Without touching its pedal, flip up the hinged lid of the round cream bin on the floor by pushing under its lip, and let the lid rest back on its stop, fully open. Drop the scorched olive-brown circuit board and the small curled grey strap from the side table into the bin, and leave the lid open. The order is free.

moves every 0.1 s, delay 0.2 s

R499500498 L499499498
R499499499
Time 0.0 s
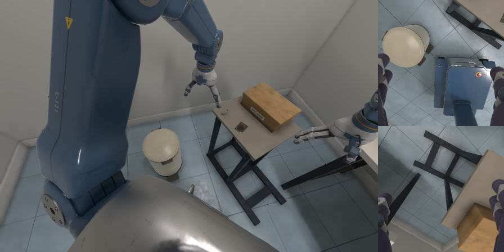C556 R613621303500600500415500552126t500425646i512574647m488574647e577513244 L517621362500600500585500448126t500575645i512426647m488426647e481513303

hold
L499499499
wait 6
R499496499 L499496498
R499489498e508504513 L499489498e508504513
R499480498e508495513 L499481498e508495513
R499474498e508489513 L499475499e508490513
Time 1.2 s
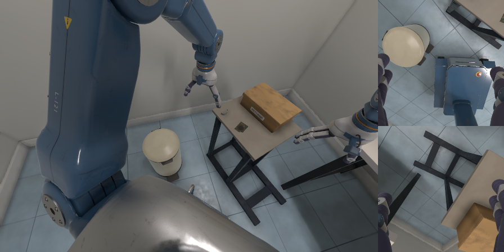C557 R613620303500600500415500552126t500425646i512574647m488574647e577513244 L517621362500600500585500448126t500575645i512426647m488426647e481513303

R499473498e508489513 L499473499e508489513
R499476499e508490514 L499475499e508490513
R499483499e510493516 L499482498e510493515
R499491499e510502516 Le510502516
hold
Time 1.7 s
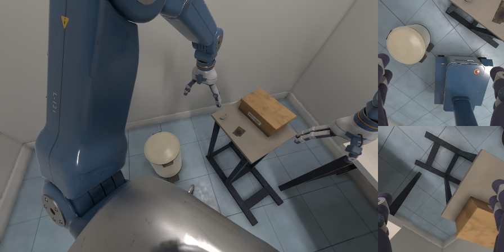C556 R613620303500600500415500552126t500425646i512574647m488574647e576513244 L517620362500600500585500448126t500575645i512426647m488426647e480513302

hold
hold
hold
L494510495500505504500t500496500i500505500m500505500
L488524492499510509500t500488500i500512500m500512500
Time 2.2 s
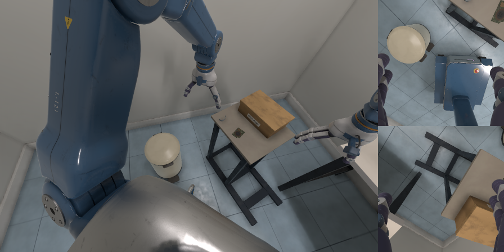C557 R613621303500600500415500552126t500425646i512574647m488574647e577512244 L517621362500600500585500448126t500575645i512426647m488426647e481513303

L482540487497515515500t500488500i500512500m500512500
L478548484496519518500t500490500i500511500m500511500
L475553482496521519500t500493500i500511500m500511500
L475554482496522519500t500494500i500511500m500511500
L475554481496522519500t500494500i500504500m500504500
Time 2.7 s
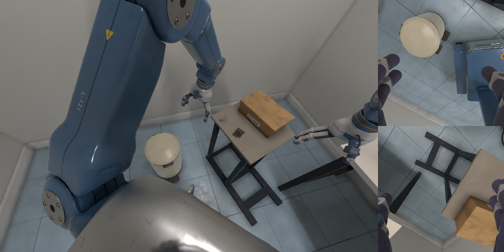C557 R613621303500600500415500552126t500425646i512574647m488574647e577512244 L508639356478598498569514429105t500562646i512440647m488440647e489519306

L475553481496523518500t500494500i500504500m500504500
L475553480496523517500t500499500
L476552480496523516500t500494501i500510500m500510500
L475553479496523516500t500498500i500501500m500501500
L475553478495524516500t500497500i500502500m500502500
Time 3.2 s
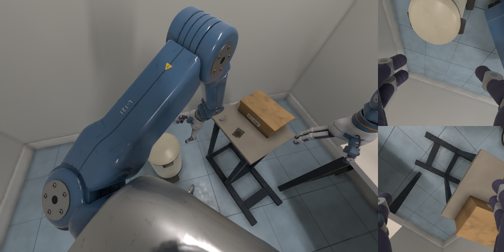C557 R613621303500600500415500552126t500425646i512574647m488574647e577512244 L495667348448585506529524407089t500555646i512448647m488449647e506540311

L475553477495525515500t500499499i500497500m500497500
L475552476496525514500
L475553474496527513500
L476551474497528513500
L477550472498529512500
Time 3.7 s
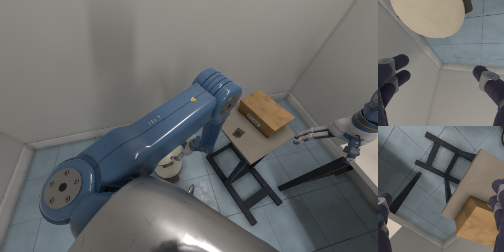C557 R613621303500600500415500552126t500425646i512574647m488574647e577512244 L482694337433570525481517403084t500552646i512450647m488450647e516569312

L478547471499529511500
L480543470500529509500
L481542468500530508500
L482540469501531507500
L482537470501530506500
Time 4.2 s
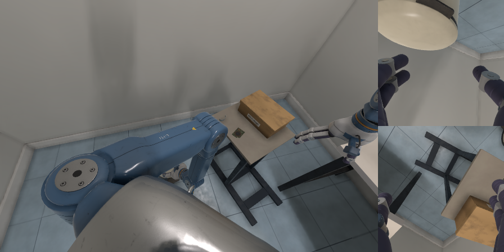C557 R613621303500600500415500552126t500425646i512574647m488574647e577512244 L471719324441558557434506425084t500551646i512450647m488450647e515603307

L485530475500525504500
L488522480500519502500
R500499498 L493512489500511501500
hold
hold
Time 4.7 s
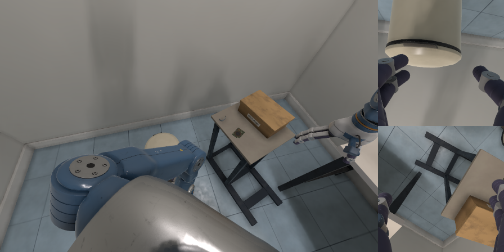C556 R613621303500600500415500552126t500425646i512574647m488574647e577512244 L465735312466553578408500460084t500551646i512450647m488450647e500631298

L499499500500500500500
L498503502
L493520512
L487538523
L484546529
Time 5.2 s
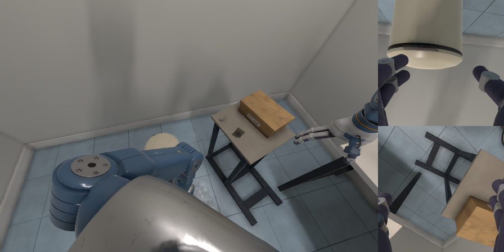C556 R613621303500600500415500552126t500425646i512574647m488574647e577512244 L464737312467553578408500461084t500551646i512450647m488450647e498634298

L486544528
L490534522
L493522515
L496508509
L498497505
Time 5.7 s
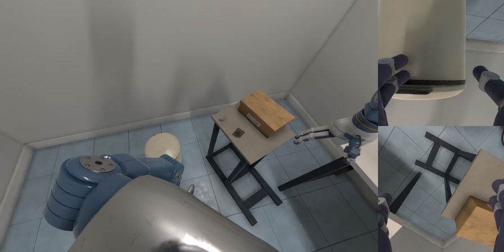C556 R613621303500600500415500552126t500425646i512574647m488574647e577512244 L458757325467553578408500461084t500551646i512450647m488450647e481646291

L499491502
L499487501500501500500
L499483500
L499479501501500500500
L499473502502498501500
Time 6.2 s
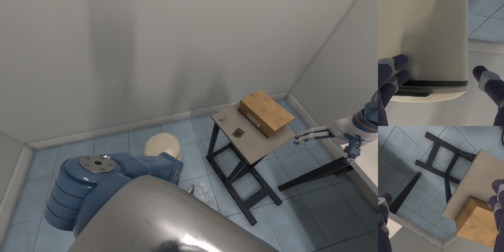C556 R613621303500600500415500552126t500425646i512574647m488574647e577512244 L457755327468553578407500462084t500551646i512450647m488450647e480646293

L499468503504497501500
L498463506505497502500
L496459509505496502500
L495457513505496502500
L494455516506495503500
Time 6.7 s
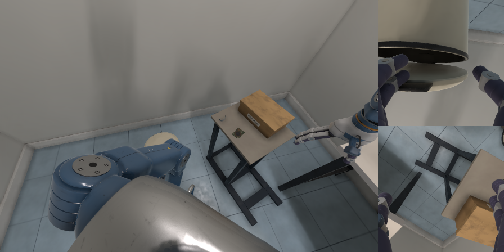C556 R613621303500600500415500552126t500425646i512574647m488574647e577512244 L456740329465549580408500460084t500551646i512450647m488450647e487637303

L492454520506495503500m500499499
L490454523506495503500
L489456527507495503500
L488459530507495504500
L486462533506495504500
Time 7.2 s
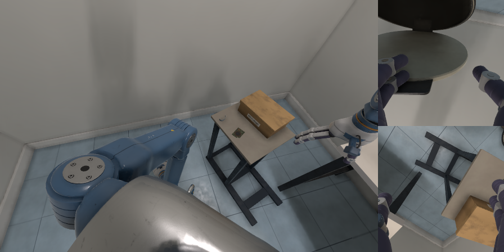C556 R613621303500600500415500552126t500425646i512574647m488574647e577512244 L453717339457541581412500453084t500551646i512450647m488450646e493621315

L485465536506495504500
L484469538506495503500
L483473539506496503500m500500501
L483478540506496503500
L483481540505496504500
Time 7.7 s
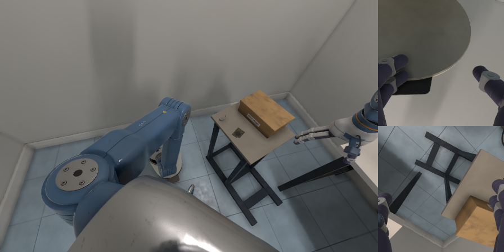C557 R613621303500600500415500552126t500425646i512574647m488574647e577512244 L445699357448530580416500446084t500551646i512450647m488449646e488606328

L484486538505496504500
L485489537505497503500
L486493533504497502500
L487494529503498502500m500501500
L490496522
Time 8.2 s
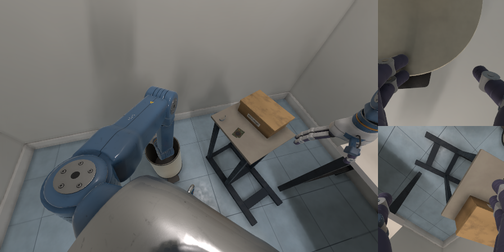C556 R613621303500600500415500552126t500425646i512574647m488574647e577512244 L437692377442519579420500441084t500551646i512450647m488449647e477600334

L492498517
L494499511
L496499506
hold
L498499501500499500500m500499500
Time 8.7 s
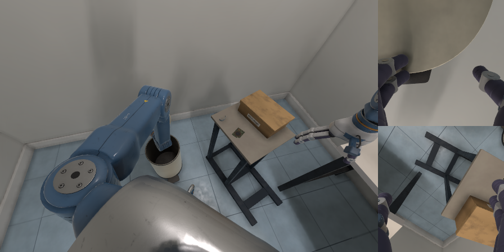C556 R613621303500600500415500552126t500425646i512574647m488574647e577512244 L433691387441517579420500440084t500551646i512450647m488450647e472600336

hold
hold
L506496493494497502500t500494500i500505500m500506499
L516493485486496504500t500488492i500511493m500513490
L534488479478496506500i500511492
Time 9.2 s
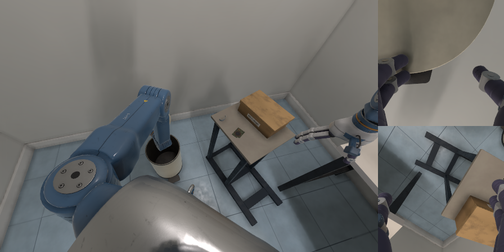C556 R613621303500600500415500552126t500425646i512574647m488574647e577512244 L433691388440517578420499440084t500551646i512450647m488450646e471600336

L547484477473496507500t500492492i500513486
L557481479470498506500t500495493i500504493m500504493
L560481483470500505500i500504493m500503495
L561482487472502503500
L562482489473504500500t500499498
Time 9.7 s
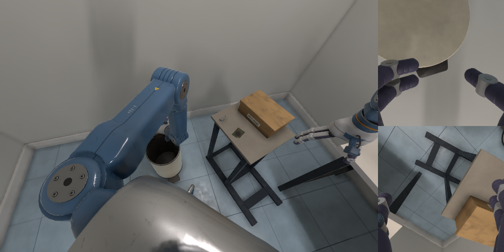C556 R613621303500600500415500552126t500425646i512574647m488574647e577512244 L455685378434541563425466444054t500537636i512466635m488465635e487582334

L562482490474506498500t500498497
L563482490475508497500t500498502i500502499m500502499
L563482490476509496500t500501502i500500499m500500499
L562482490477510494500t500500501i500501500m500501500
L562482490478512492500t500499497i500499500m500499500
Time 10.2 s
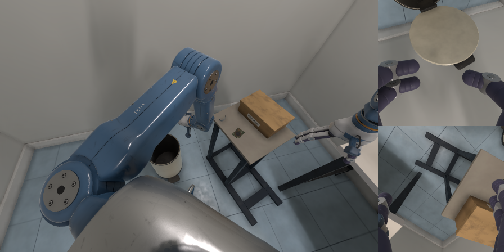C556 R613621303500600500415500552126t500425646i512574647m488574647e577512244 L486677372439566544421446472049t500534633i512467632m488467632e505562322

L563483490478513491500
L562484489479514490500
L562485488479515489500
L563486487479517487500
L563489487479518486500
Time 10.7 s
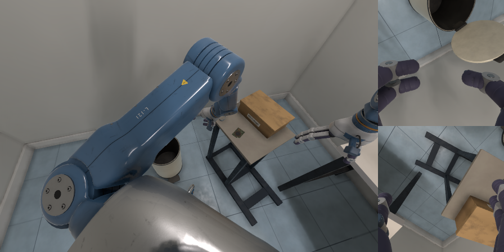C556 R613621303500600500415500552126t500425646i512574647m488574647e577512244 L518669367457586527412453510049t500534631i512467632m488467632e513552311

L562494486481519486500
L562499483482521486500
L561504482484523486500
L558508481487523487500
L549511482491521489500
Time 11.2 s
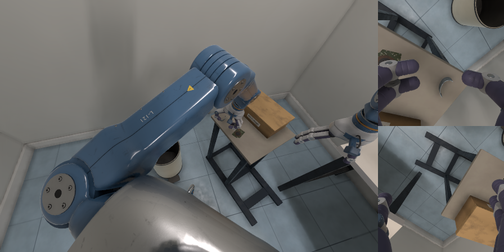C557 R613621303500600500415500552126t500425646i512574647m488574647e577512244 L551666361483598506416483551049t500534631i512467632m488467632e516554309

L534511485495517492500
L517506489497510495500
L505501493499504497500
hold
hold
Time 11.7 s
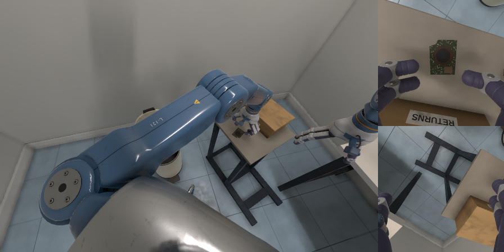C557 R613621303500600500415500552126t500425646i512574647m488574647e577512244 L570671356497600497432500573049t500534631i512467632m488467632e519568309

hold
hold
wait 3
L496511497501498499500
L495524499502495498500
L495526498
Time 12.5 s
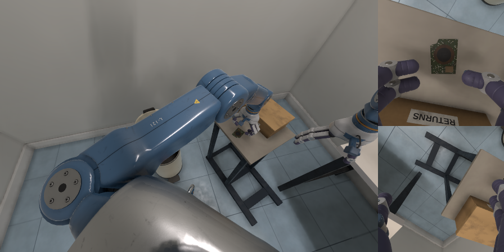C556 R613621303500600500415500552126t500425646i512574647m488574647e577512244 L571672356498600498432500573049t500534631i512467632m488467632e519568309

L497517497
L497510496
L497507495
L497503495
L497501495t500496499i500505499m500505499
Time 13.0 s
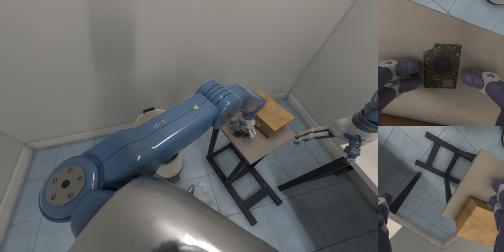C556 R613621303500600500415500552126t500425646i512574647m488574647e577512244 L570682357499600499429500570049t500534631i512467632m488467632e518576311

hold
L496501494500500500500i500505499
L495500494t500497500i500505500m500505500
Lt500493500i500505500m500505500
Lt500494500
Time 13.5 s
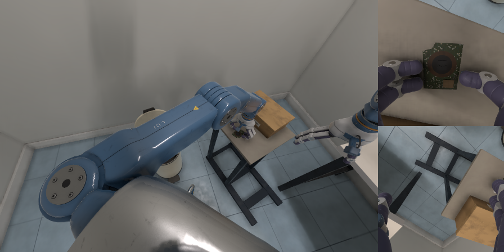C556 R613621303500600500415500552126t500425646i512574647m488574647e577512244 L570683357500600500428500570041t500530629i512471630m488471630e518578311

Lt500498500i500501500m500504500
Lt500500499m500501500
Lt500498498i500503499m500503499
hold
Lt500497499
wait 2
L496496494
L496491494
L497483495
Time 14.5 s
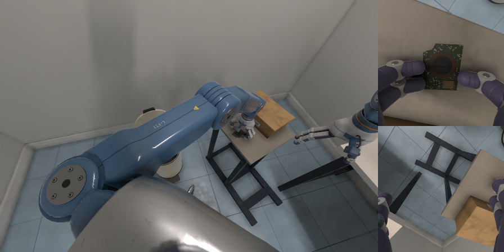C556 R613621303500600500415500552126t500425646i512574647m488574647e577512244 L570683357500600500428500570037t500528629i512474630m488474630e518578311

L495477496499500500500
L481477498496500500500
L465480499492500501500
L451486501489499501500
L441492501487499501500
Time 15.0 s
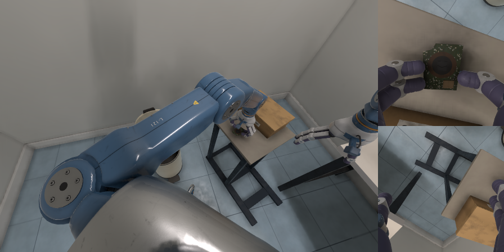C556 R613621303500600500415500552126t500425646i512574647m488574647e577512244 L567676357499600498428501570037t500528629i512474630m488474630e517569311

L437502502488499500500
L437512502490498500500
L438523503492497500500
L442530502494497500500
L445535503496496501500
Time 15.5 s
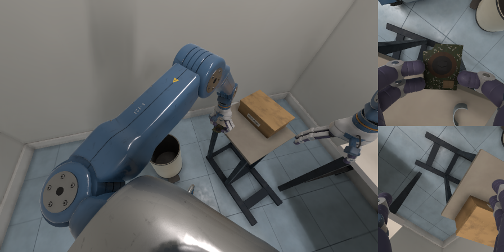C556 R613621303500600500415500552126t500425646i512574647m488574647e577512244 L539675359499598479427514567037t500528629i512474630m488474630e504559322

L446538503498496501500
L448540503499496500500
L450540502500496500500
L450541502501495500500
L450541502502495501500
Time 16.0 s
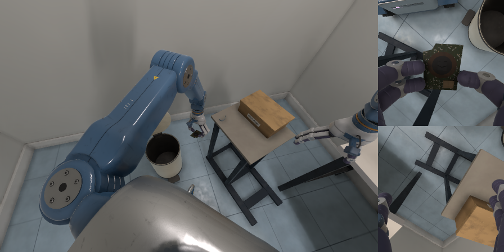C557 R613621303500600500415500552126t500425646i512574647m488574647e577512244 L511694361501596471423519560037t500528629i512474630m488474630e488569333

L451541502503496501500
L451542501504496501500
L451543500505495501500
L453542500506495501500
L453544499507495501500
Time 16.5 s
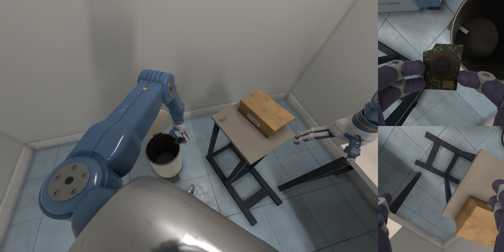C556 R613621303500600500415500552126t500425646i512574647m488574647e577512244 L486716362503596474418517554037t500528629i512474630m488474630e474587338

L455544499509495502500
L457547498511495503500
L462546497512495502500
L472541496511496502500
L483532496510497501500
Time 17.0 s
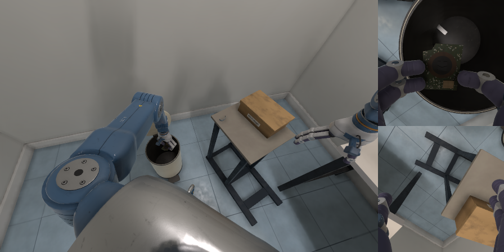C557 R613621303500600500415500552126t500425646i512574647m488574647e577512244 L462740363502599486413508548037t500528629i512474630m488474630e464608334

L494516496507498501500
L499503496503499500500
hold
L500496496
hold
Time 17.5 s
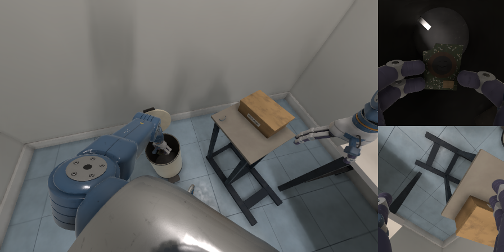C556 R613621303500600500415500552126t500425646i512574647m488574647e577512244 L454755364499600499410500544037t500528629i512474630m488474630e460624326

Lt500499500i500501500m500501500
Lt500501500i500499500m500499500
Lt500504500i500496500m500496500
Lt500506501i500494501m500494501
Lt500508506i500490507m500490507
Lt500507507
hold
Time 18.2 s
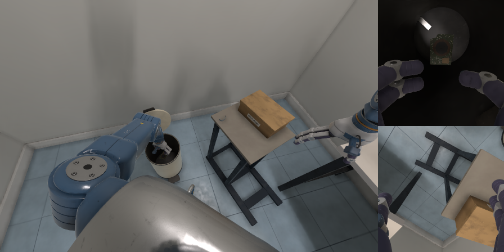C556 R613621303500600500415500552126t500425646i512574647m488574647e577512244 L454755364499600499410500544042t500531630i512471630m488471630e460624325

Lt500502502
hold
hold
hold
hold
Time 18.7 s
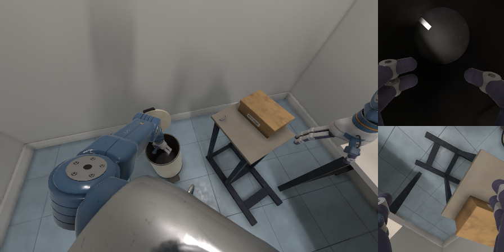C556 R613621303500600500415500552126t500425646i512574647m488574647e577512244 L454755364499600499410500544058t500538637i512463637m488463637e460624325

L504482498497501499500t500497497i500506493m500506493
L510468501493502498500t500487493i500512493m500512493
L521453505491503497500i500512494m500512494
L529447505490504496500t500491496i500510498m500510498
L538443507490504496500i500505500m500505500
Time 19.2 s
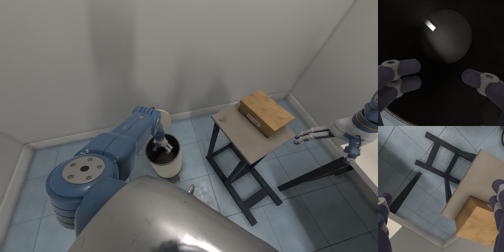C557 R613621303500600500415500552126t500425646i512574647m488574647e577512244 L457748364501600493411504546043t500531632i512471632m488471631e461618329

L541446506491504497500i500505500m500505500
L543448507493504497500t500497500
L543450507495504497500t500494499i500501499m500500499
L544450506496504498500t500493498i500501499m500501499
L545450506497503499500t500501500i500501500m500501500
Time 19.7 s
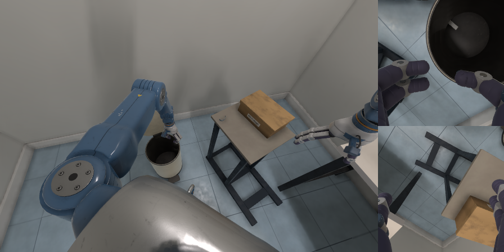C557 R613621303500600500415500552126t500425646i512574647m488574647e577512244 L478721368506598479415516551028t500524630i512479631m488479631e468594338

L546450505498503499500t500501500i500502500m500503500
L547451505499503498500i500501500m500500501
L547452505500503498500t500497499i500502499m500501499
L547454505501503499500t500499500i500500501m500499500
L548455504502503499500
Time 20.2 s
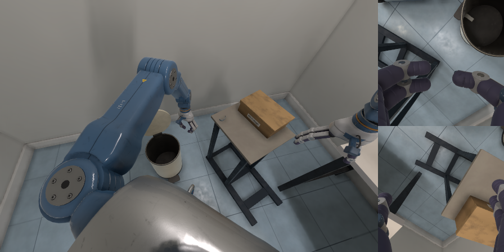C556 R613621303500600500415500552126t500425646i512574647m488574647e577512244 L502696372507597475419520555024t500522629i512480630m488480630e478575337

L550458504504502499500t500501501i500499501
L554462505506501500500m500500501
L557468506508500502500
L560476505511499502500
L561484504514498502500
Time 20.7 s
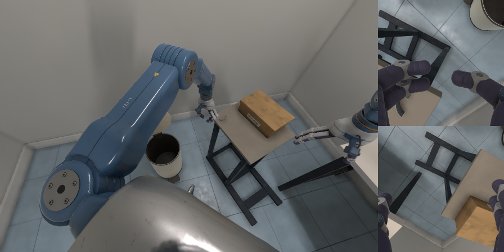C556 R613621303500600500415500552126t500425646i512574647m488574647e577512244 L529675375506598482421516559024t500521629i512480631m488480630e492563331

L551494502513498501500
L536502499511498501500
L518504497
L505501496
hold
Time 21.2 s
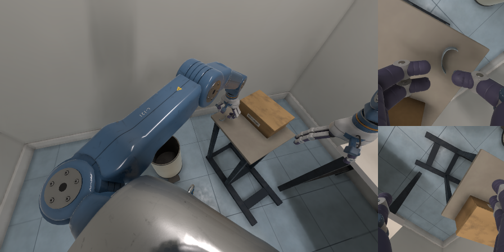C556 R613621303500600500415500552126t500425646i512574647m488574647e577512244 L555671379502600502419500559024t500521629i512480631m488480631e507568321

hold
hold
L495499494500500500500
L493506494
L489517493500501500500
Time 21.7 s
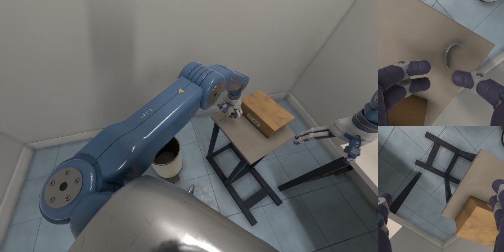C556 R613621303500600500415500552126t500425646i512574647m488574647e577512244 L556671379502600503419500558024t500521629i512480631m488480631e508570321

L488524493t500499500i500501500m500501500
L491521493t500497499i500503499m500503499
L495514494500501500500t500499500i500501500m500501500
L496510493t500497499i500502499m500502499
L495506493t500498500i500502500m500502500
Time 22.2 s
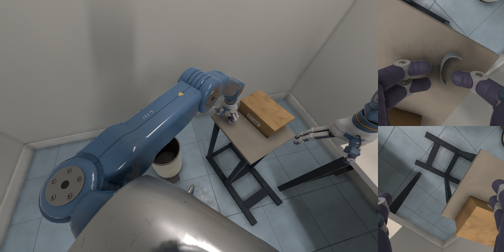C557 R613621303500600500415500552126t500425646i512574647m488574647e577512244 L553680379502600503419500559021t500520629i512481631m488481630e507574322

L495504493t500499500
Lt500497501i500504500m500504500
Lt500496500i500505500m500505500
Lt500496500i500505500
Lt500496500i500505500m500505500
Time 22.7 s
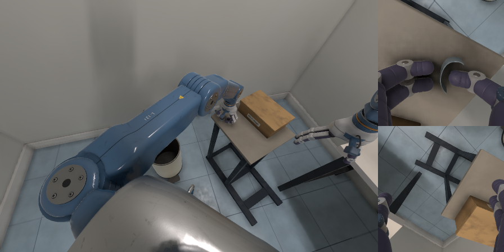C557 R613621303500600500415500552126t500425646i512574647m488574647e577512244 L553683379502600503420500559015t500517629i512484630m488484630e507578322

Lt500497500i500505500m500505500
Lt500497500i500505500m500505500
Lt500496500i500505500m500505500
Lt500496500i500505500m500505500
Lt500496500m500504500
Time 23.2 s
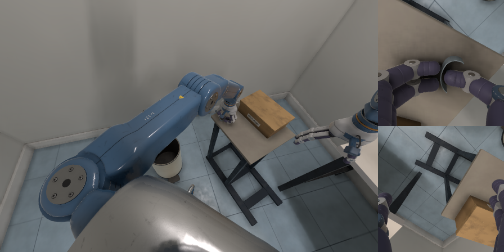C557 R613621303500600500415500552126t500425646i512574647m488574647e577512244 L553683379503600504420500559003t500512629i512492630m488491630e507578322

Lt500496500
Lt500500499i500501500m500500499
Lt500499498i500502498m500502498
Lt500497497i500504498m500503498
Lt500496497i500504497
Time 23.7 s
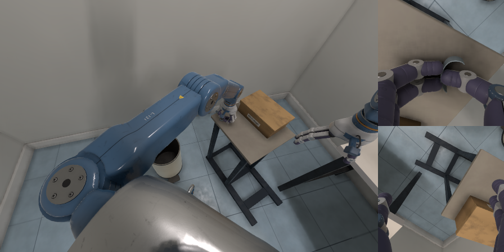C556 R613621303500600500415500552126t500425646i512574647m488574647e577512244 L553683379503600504420500559000t500509630i512495631m488494630e507578322

Lt500496498m500503499
L494498492i500503498
L494495492
L495488493t500496498
L495481493m500503499
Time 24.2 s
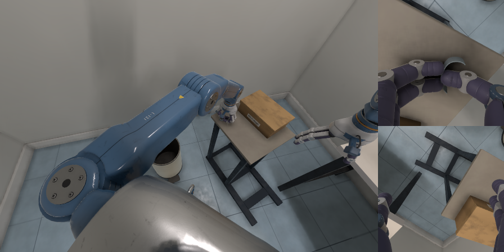C557 R613621303500600500415500552126t500425646i512574647m488574647e577512244 L553682379503600504420500559000t500509629i512496630m488495630e507578322

L487478494497500500500
L473480493493500500500
L456488490490499500500
L443497489488499500500
L438508489488498500500
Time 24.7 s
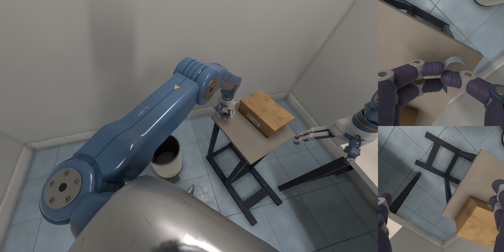C556 R613621303500600500415500552126t500425646i512574647m488574647e577512244 L547673379503600498419503559000t500508629i512496630m488495630e505568323

L441519491490498500500
L442530491493498500500
L445537491494498501500
L448541491496498501500
L452541492498498501500
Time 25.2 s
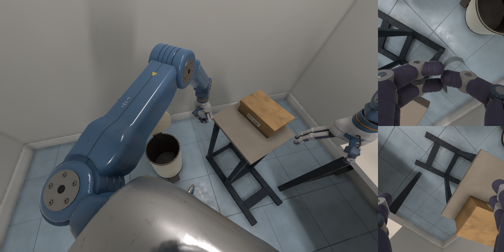C557 R613621303500600500415500552126t500425646i512574647m488574647e577512244 L518682374504598481418514555000t500508629i512496630m488496630e490563332

L451543492499498500500
L453543492500498500500
L453544491501497501500
L453545490501497501500
L454545491502497501500
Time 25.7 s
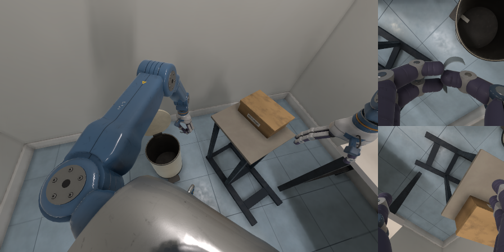C557 R613621303500600500415500552126t500425646i512574647m488574647e577512244 L494705371505597477416516551000t500508629i512496630m488496630e477577338

L456544491504498501500
L456544490505498502500
L456545489506497502500
L458547489508497502500
L461549489509497502500
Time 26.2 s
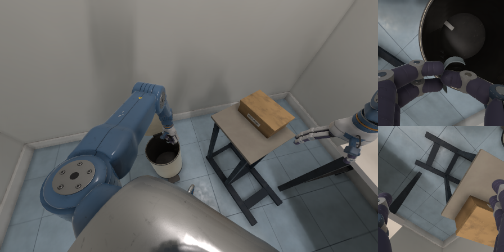C556 R613621303500600500415500552126t500425646i512574647m488574647e577512244 L470729367503598482413512548000t500508629i512496630m488496630e467597337

L470544490510497502500
L479538490510498502500
L490523493508499501500
L496509494
hold
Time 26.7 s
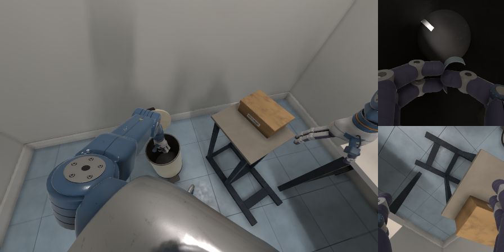C557 R613621303500600500415500552126t500425646i512574647m488574647e577512244 L454753363500600497411501545000t500508629i512496630m488496630e460620328

hold
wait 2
Lt500497498i500503499
Lt500499500i500501500m500501500
Lt500501500i500499500m500499500
Lt500503500i500497500m500497500
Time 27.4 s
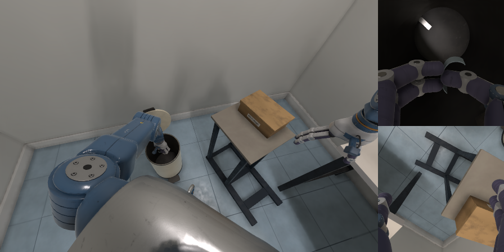C556 R613621303500600500415500552126t500425646i512574647m488574647e577512244 L454755363500600499411500545000t500509629i512496630m488496630e460623326

Lt500505500i500494500m500494500
Lt500509500i500490500m500490500
Lt500505500i500492500
hold
Lm500498500
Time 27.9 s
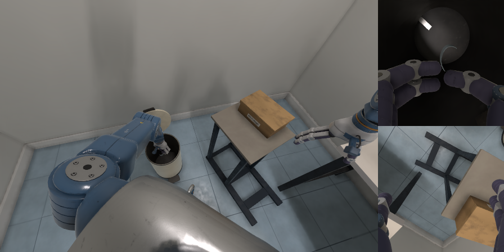C556 R613621303500600500415500552126t500425646i512574647m488574647e577512244 L454755363500600499411500545006t500513629i512490630m488490630e460623326

hold
L499494497t500505500i500494500m500495500
L499485498498500500500t500516501i500483500m500483500
L499474498496499501500t500518503i500481503m500481503
L498460498494499501500m500485503
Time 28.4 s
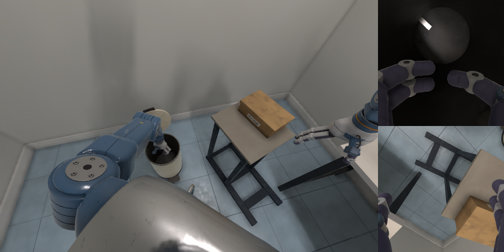C556 R613621303500600500415500552126t500425646i512574647m488574647e577512244 L454754363500600499411500545015t500517629i512485630m488485630e460623326

L498450497493500500500
L499446497493500499500
L498447496494500499500
L498455496496500499500
L497466497497500499500
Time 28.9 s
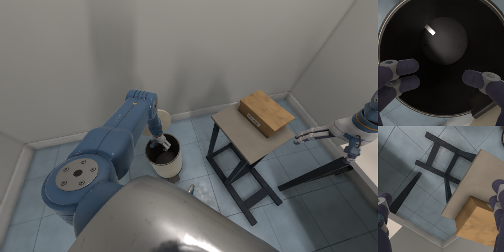C557 R613621303500600500415500552126t500425646i512574647m488574647e577512244 L454735363499599490410504544051t500535632i512466633m488466633e459601337

L498480498
hold
hold
hold
hold
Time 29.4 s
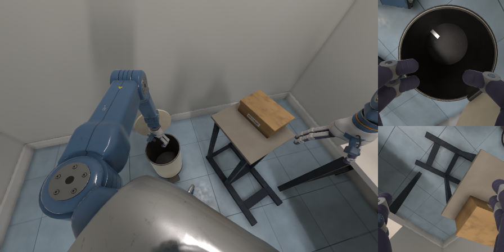C556 R613621303500600500415500552126t500425646i512574647m488574647e577512244 L454721362501599485410507544051t500535632i512466633m488466634e454586340

hold
hold
hold
hold
hold
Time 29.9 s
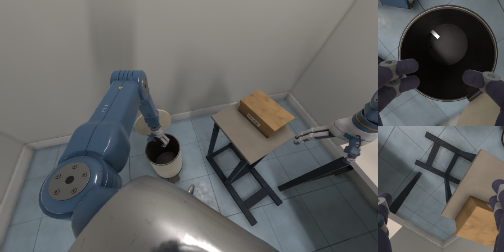C556 R613621303500600500415500552126t500425646i512574647m488574647e577512244 L454721362501599485410507544051t500535632i512466633m488466634e454586340

hold
hold
hold
hold
hold
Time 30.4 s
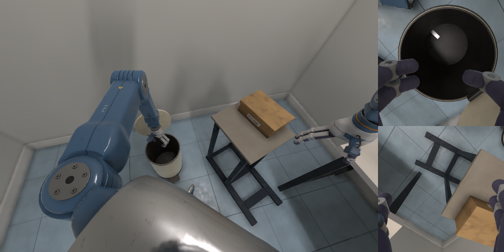C556 R613621303500600500415500552126t500425646i512574647m488574647e577512244 L454721362501599485410507544051t500535632i512466633m488466634e454586340

done
